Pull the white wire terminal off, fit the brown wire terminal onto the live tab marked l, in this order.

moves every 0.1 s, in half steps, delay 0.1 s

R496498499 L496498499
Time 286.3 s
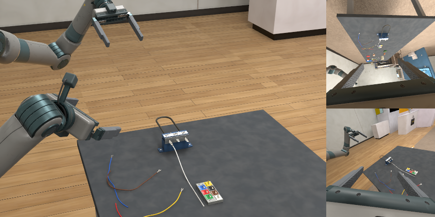C527 R458636500526545585582536455128e372657436 L465635650544548424587499550128e382668707

hold
Le514510488
Le520516483
R498498499 Le528520476
L501498496502500501460e527514481
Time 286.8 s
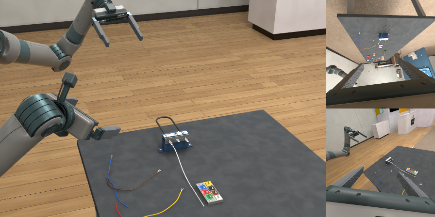C527 R458636500526545585582536455128e372657436 L465635650544548424587499550128e384670706

L506506485508500503460e523498490
L514518468514500508460
L525534447523500513460
L535544431528498519460
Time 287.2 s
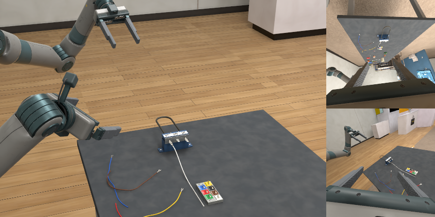C527 R458636500526545585582536455128e372657436 L467637647542553426587500549074e388670704

L542550421523490525461
L546550417511480531500e534422515
L544548418498468536500e532432507
L541542423487460540500
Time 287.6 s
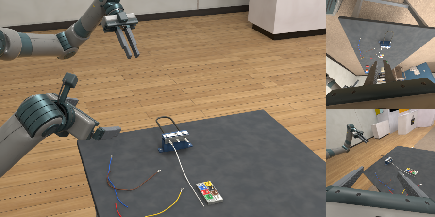C527 R458636500526545585582536455128e372657436 L474646634537568436583507555020e392656708

L538538431482454544500
L532534434478450546500
L529528442479450544500
L525524451479452542500e530460490
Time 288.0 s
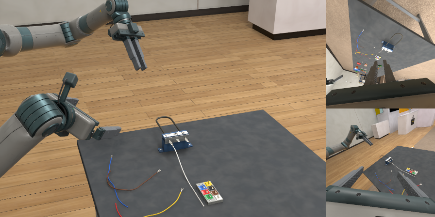C527 R458636500526545585582536455128e372657436 L481653622535571439560533573020e396644709

L524520455480452540500e539510475
L525522454477450543500e551546459
L527524451478446546500
L527526448475442549500
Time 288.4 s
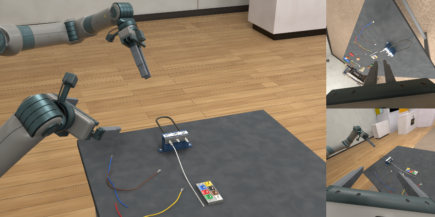C527 R458636500526545585582536455128e372657436 L486657614534572440527554580020e402641706

L525526447475440549500
L525524447475440549500
L526524449477438550500
L526524449477438550500
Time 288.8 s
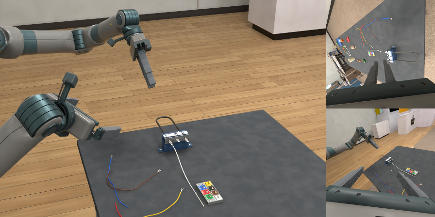C527 R458636500526545585582536455128e372657436 L491662605533574441482566573020e411649698

L526526449480438550500
L526528452485438549500
L525528454493438550500
L524528455501438551500
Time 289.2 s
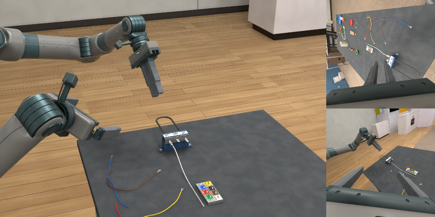C527 R458636500526545585582536455128e372657436 L497667597532577445439561550020e420654688

L522528454506438552500
L522530454511436551500
L522532454514436548500
L525532454519436544500
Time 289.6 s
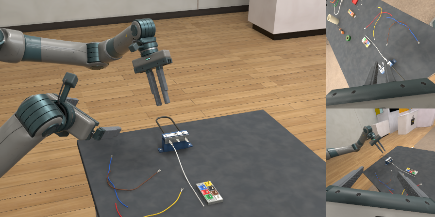C527 R458636500526545585582536455128e372657436 L501673589524587458410536523020e431656673

R496498499 L525534454523438540500
L525540451527440538500e557472378
L523548453532442534500e551466376
L523560460537450531500e545466371
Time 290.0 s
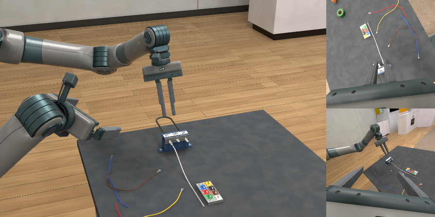C527 R458636500526545585582536455128e372657436 L506680581513596476401511491020e442654653

L516570472539460525500
L506576492530474517500
L497572510518486509500
L494558518
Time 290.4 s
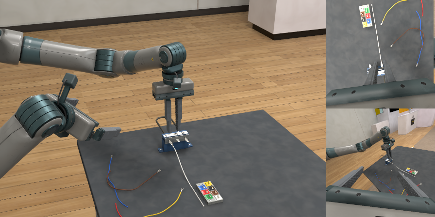C527 R458637499526545585582537455128e372657436 L509692577501600498405500470020e448649634

L494538515
L494520508
hold
L497500500
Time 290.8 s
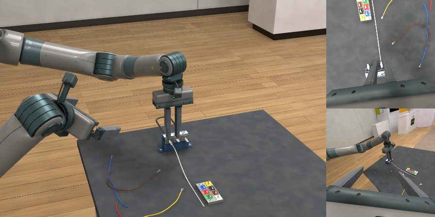C527 R458636500526545585582536455128e372657436 L508699579500600500405500468020e447653635

hold
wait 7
L496496499
hold
hold
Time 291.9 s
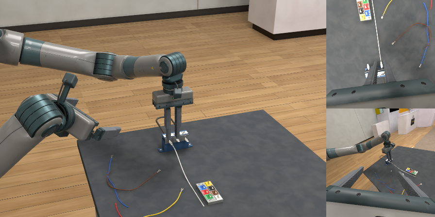C527 R458636500526545585582536455128e372657436 L508699579500600500405500468020e447653635

L497496500
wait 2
L496506502
L496516502
L495528504
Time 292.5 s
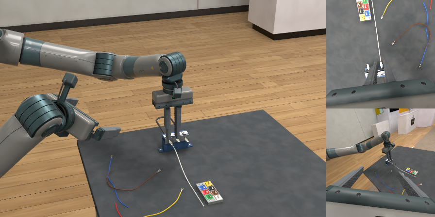C527 R458636500526545585582536455128e372657436 L508699579500600500405500468020e447653635

L496534505503500500500
L498532503
L499528502
L497520500
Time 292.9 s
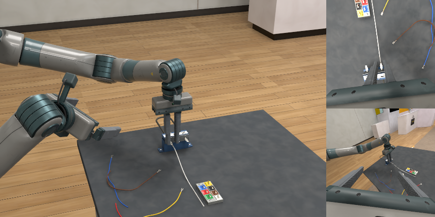C527 R458636500526545585582536455128e372657436 L508705580500600501405500468020e446656636

L497514500
hold
hold
hold
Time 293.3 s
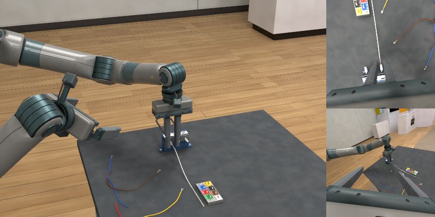C527 R458636500526545585582536455128e372657436 L508708580500600501405500468020e446657636

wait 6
L497498500500500500480
hold
hold
hold
L498498496
L499496492
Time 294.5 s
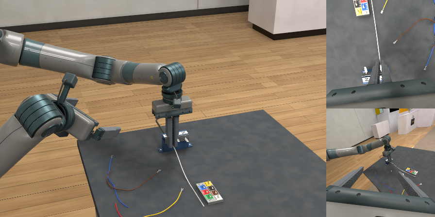C527 R458636500526545585582536455128e372657436 L508708580500600501405500469007e446657636

L500496487
L500496483
hold
L500496487
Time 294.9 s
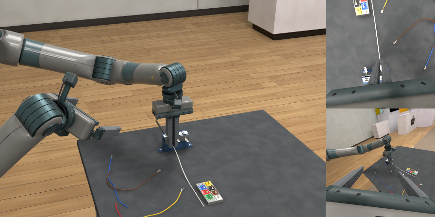C527 R458636500526545585582536455128e372657436 L508708580499600502405500468007e446657635

L501496486496510499500
L501496486496524499500
L499496484497514498500
L501496486495476496500
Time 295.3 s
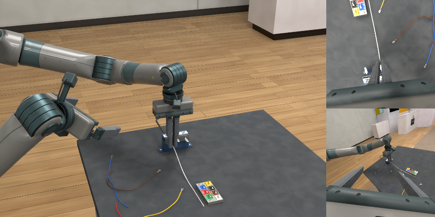C527 R458636500526545585582536455128e372657436 L508708580499600502403499475007e446656634

R500500500 L501496488495470496500
L500496487494508498500
L498496486497524498500
L499496484497494498500
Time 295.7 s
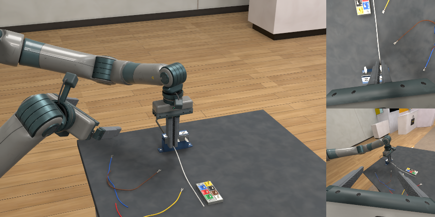C527 R458636500526545585582536455128e372657436 L508708580499600502405500470007e446657634

R497498498 L500496487497474498500
L500496487496506499500
L498496486496530499500
L500496487497504498500
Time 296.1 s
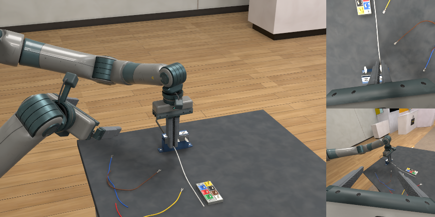C527 R458636500526545585582536455128e372657436 L508708580499600502405500469007e446657634

L500496487497468498500
L498496489497490498500
L498496489497532500500
L497496488497522500500
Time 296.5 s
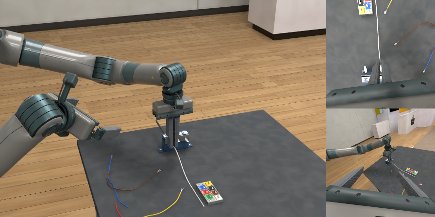C527 R458636500526545585582536455128e372657436 L508708580500600502406500465007e446657634

L500496487497474498500
L500496487497470498500
L498496489497512498500
L497496488497540500500
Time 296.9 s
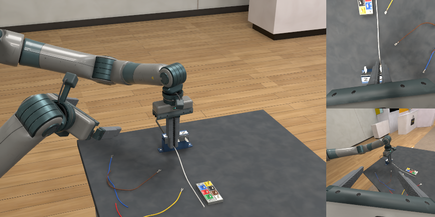C527 R458636500526545585582536455128e372657436 L508708580500600502407500462007e446657634

L497496488496506499500
L498496489497462498500
L500496487497476498500
L497496488498526499500
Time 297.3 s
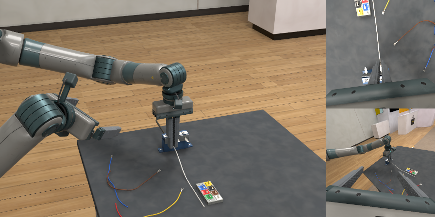C527 R458636500526545585582536455128e372657436 L508708579500600501407501462007e446656634

L497496488497542500500
L497496488497502500500
L498496489496456499500
L500496487497474498500
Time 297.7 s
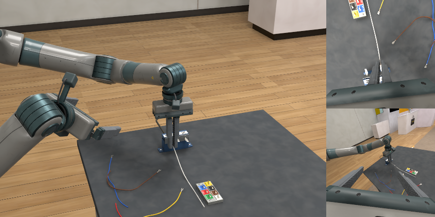C527 R458636500526545585582536455128e372657436 L508708579499600502404500471007e446656634

L497496488498524499500
L497496488497548500500
L497496488497508500500
L498496489497456498500
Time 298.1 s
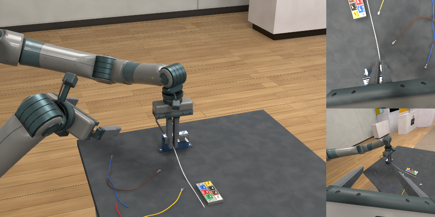C527 R458636500526545585582536455128e372657436 L508708579499600502403500477007e446656634

L498496489497462498500
L497496488497514498500
L495496486497554500500
L495496494500526500500
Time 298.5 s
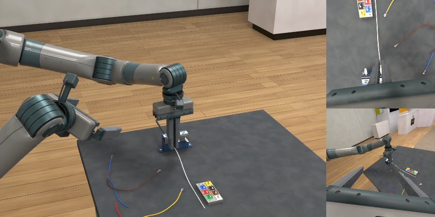C527 R458637500526545585582537455128e372657436 L508708577500600501405501468007e446656634

L498496496500468500500
R496498502 L501496496500442500500
R498498503 L499498494500476500500
R496498499 L500496490500516500500
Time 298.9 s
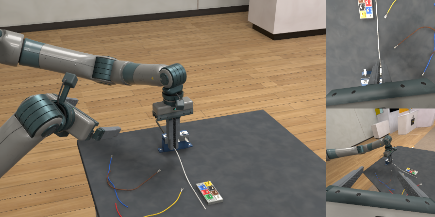C527 R458636500526545585582536455128e372657436 L509708577500600501409500458007e446656633

L498496493500528500500
R497498498 L498496496
hold
hold
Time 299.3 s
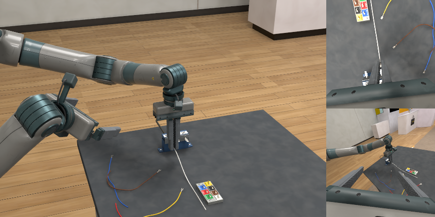C527 R458636499526545585582536455128e372657436 L509707576500600501405500469007e447656632

hold
L505506496
L512516494
R497498500 L523530493
L529540495
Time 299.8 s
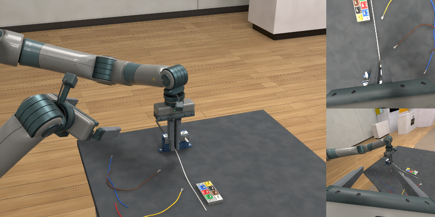C527 R458636500526545585582536455128e372657436 L510709575500600500405500469007e447656631

L527544498
L523542500
L512534501
L506524499498500499500
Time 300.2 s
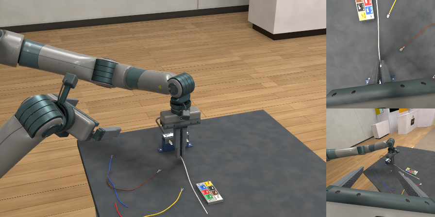C527 R458636499526545585582536455128e372657436 L515716575499600501405500469007e447656626

hold
hold
L497498500
hold
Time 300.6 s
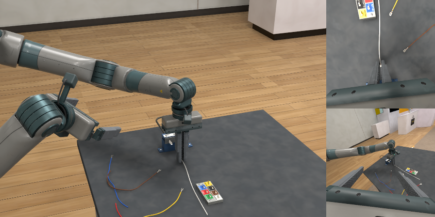C527 R458636500526545585582536455128e372657436 L516719575500600500405500469007e447657625

hold
L497498500500500500513
hold
hold
hold
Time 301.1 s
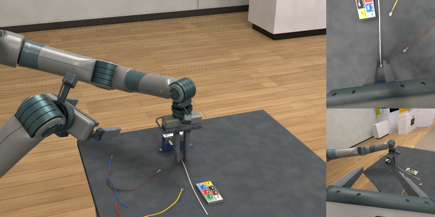C527 R458636500526545585582536455128e372657436 L516719575500600500405500469020e447658625

L497490500
L497480500
L494464498500508500500
L488454493500522500500
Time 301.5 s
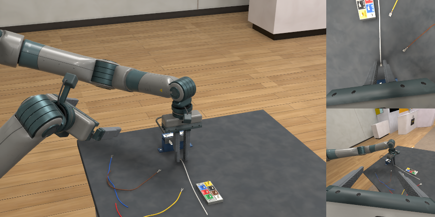C527 R458637500526545585582537455128e372657436 L516718575500600500405500469020e447657625

L473456479500540500500
L457468465501554498500
L443480452501562498500
L435486446500564500500
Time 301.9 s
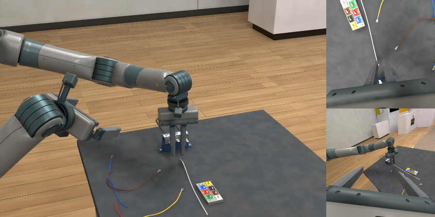C527 R458636500526545585582536455128e372657436 L511711571500600500400500492020e448655627

L434490445500564500500
L434492445499566502500
L437498447499562502500
L445504453499558502500
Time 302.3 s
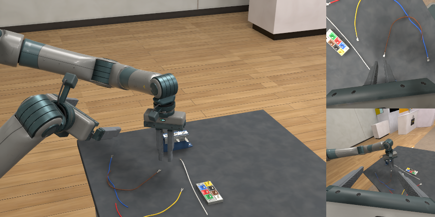C527 R458636500526545585582536455128e372657436 L501710561501600500405501530020e447656627

L458516466500546500500
L476524479500530500500
L489524492500516500500
hold
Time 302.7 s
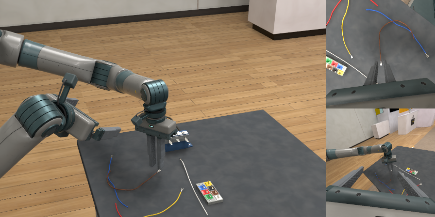C527 R458636499526545585582536455128e372657436 L494713555501600500416501554020e447658626

L497506500
hold
L497498500
hold
hold
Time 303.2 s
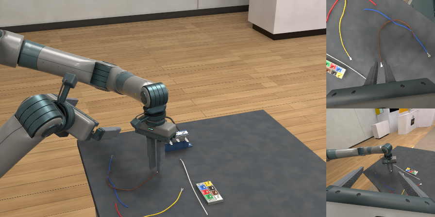C527 R458636499526545585582536455128e372657436 L494715555501600500416500555020e446659625

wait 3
L497506500500500500495
L496512502
L496520502502502501500
L498522503
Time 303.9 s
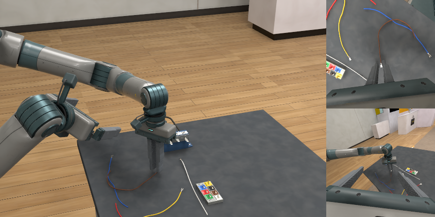C527 R458636499526545585582536455128e372657436 L494716555500600500416500555015e446659625

L499518502
L499514502
hold
L497502500
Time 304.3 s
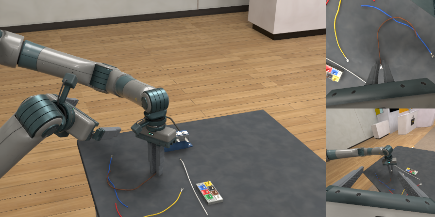C527 R458636499526545585582536455128e372657436 L494719556500600501417500556015e446661625

hold
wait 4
L497500500500500500485
hold
hold
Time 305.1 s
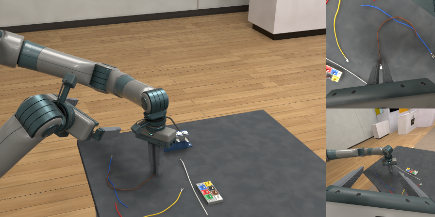C527 R458636500526545585582536455128e372657436 L494719556500600500417500556002e446661625

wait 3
L500494500
L500484500
L499472502498492499500
L502462504498478499500
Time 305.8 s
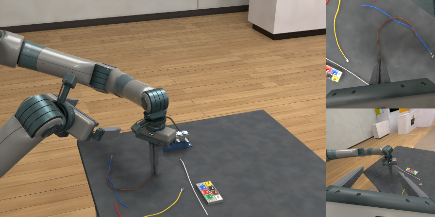C527 R458637499526545585582537455128e372657436 L494719555500600501417499556003e446660625

L507460510500464500500
L520464520499452502500
L531470529499446502500
L539476535500444500500
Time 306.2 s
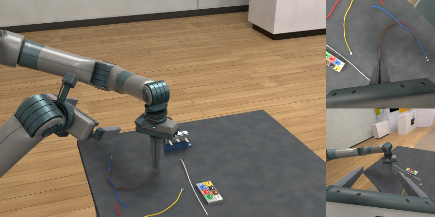C527 R458636500526545585582536455128e372657436 L496713557500600500409500540003e447658626

L542480537501442498500
L542484537501442498500
L542486537501442498500
L541486539500442500500
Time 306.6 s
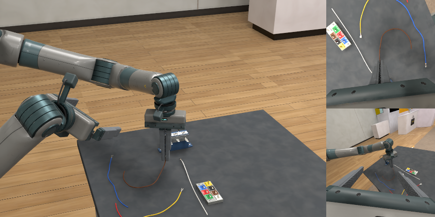C527 R458636500526545585582536455128e372657436 L503709563500600500400500507003e447656626

L535486539500448500500
L526488542500456500500
L513494540501470498500
L502496537
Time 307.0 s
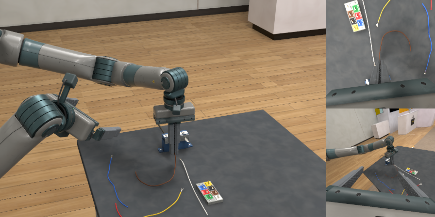C527 R458636500526545585582536455128e372657436 L509708570499600500403499476003e448654627

L495498526
hold
hold
hold
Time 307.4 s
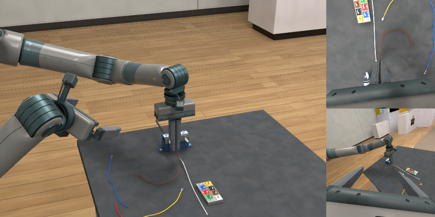C527 R458636500526545585582536455128e372657436 L510707575500600500405500469003e447655631

hold
L497498500
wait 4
L496496502498498499500
L495494506497496500500
L494494508
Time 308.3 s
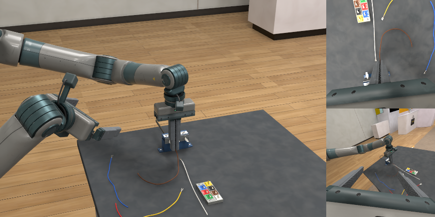C527 R458636500526545585582536455128e372657436 L510708575500600500405500469003e447655631

L496496509
L495498506
L495498506
L496498509503500500500
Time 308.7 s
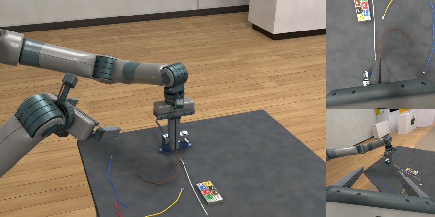C527 R458636500526545585582536455128e372657436 L509707576500600499405499468003e447655633

L496498509
hold
hold
L495502514
L494504518504498501500
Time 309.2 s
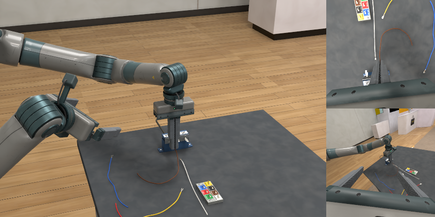C527 R458637499526545585582537455128e372657436 L509707576500600499405500468003e447655634

L495504524506498502500
L494504528508498503500
L493502530508498503500
L493502535508498503500
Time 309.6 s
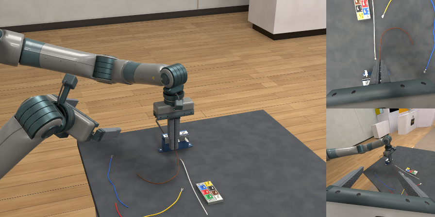C527 R458637499526545585582537455128e372657436 L509708577500600500405500468003e446655634

L494502538510496503500
L493502542
L491502546
L489502552
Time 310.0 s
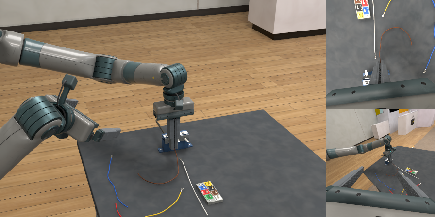C527 R458637498526545585582537455128e372657436 L509708577500600500406500467003e446655635

L489502554512498504500
L489502554
hold
R497496508 L491504546
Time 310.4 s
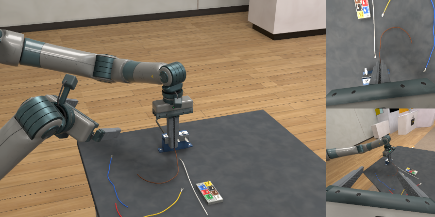C527 R458637499526545585582537456128e372657436 L508707578500600499405500468003e446656637

L493502535510498503500
L494500521506498502500
L497498508503500502500
L497496498502500501500
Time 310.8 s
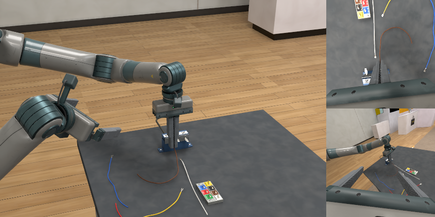C527 R458637499526545585582537456128e372657436 L508707578501600498405500468003e446656638

R497498500 L498496496502500501500
hold
L497496500
L497496500504500501500
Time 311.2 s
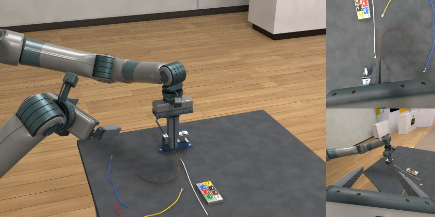C527 R458636500526545585582536456128e372657436 L508707578500600498405500468003e446656636

L497496500
hold
R497498500
hold
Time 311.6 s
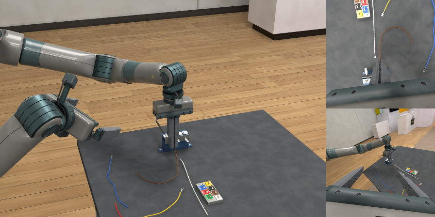C527 R458636499526545585582536455128e372657436 L508707578500600500405500468003e446655635

hold
L497496500498500499521
R498498503 L497496500
hold
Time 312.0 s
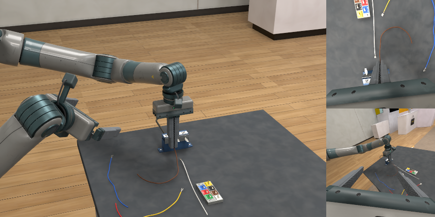C527 R458636499526545585582536455128e372657436 L508707578500600500405500468017e446655635

hold
R497498500 L497492500
L497482500
L498466499
L497448498499500494500e505488496
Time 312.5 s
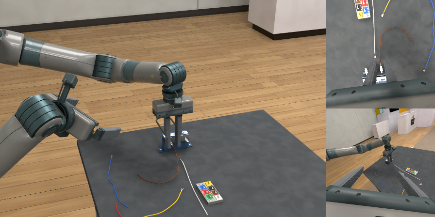C527 R458637500526545585582536455128e372657436 L508706578500600499405500468024e446655636

L494436498496500485500
L490430500493500467500
L486430505489500454500
L482430507485500446500
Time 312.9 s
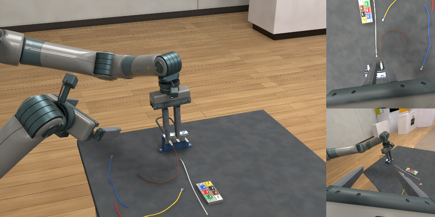C527 R458637499526545585582537455128e372657436 L508697578508600498406507468024e446654639

L480430507485500446500
R497498500 L478432506486500449500
L481438506488500456500e471528548
L485448504491500463500e473542525
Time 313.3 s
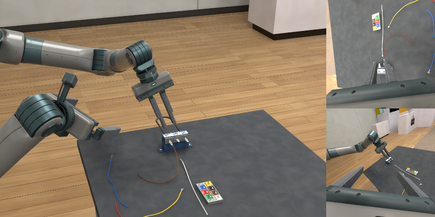C527 R458636500526545585582536455128e372657436 L505685579540591491413534466024e441656655

L488462503492500474500e480544507
hold
hold
hold
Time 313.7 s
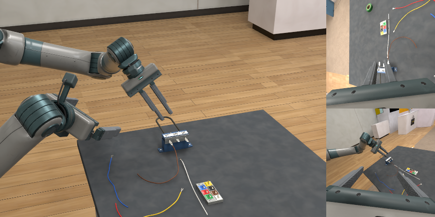C527 R458636500526545585582536455128e372657436 L503678580555582486420548464024e437662659

hold
hold
hold
hold
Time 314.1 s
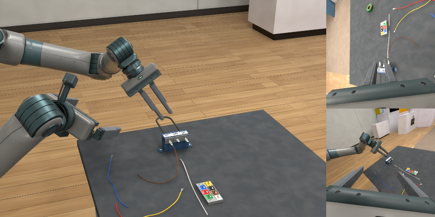C527 R458636500526545585582536455128e372657436 L503678580555582486420548464024e437662659

hold
hold
hold
hold
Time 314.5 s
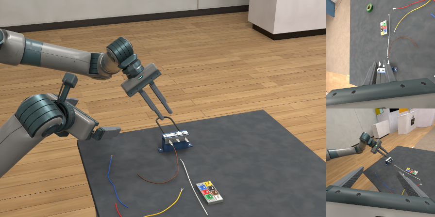C527 R458636500526545585582536455128e372657436 L503678580555582486420548464024e437662659

done
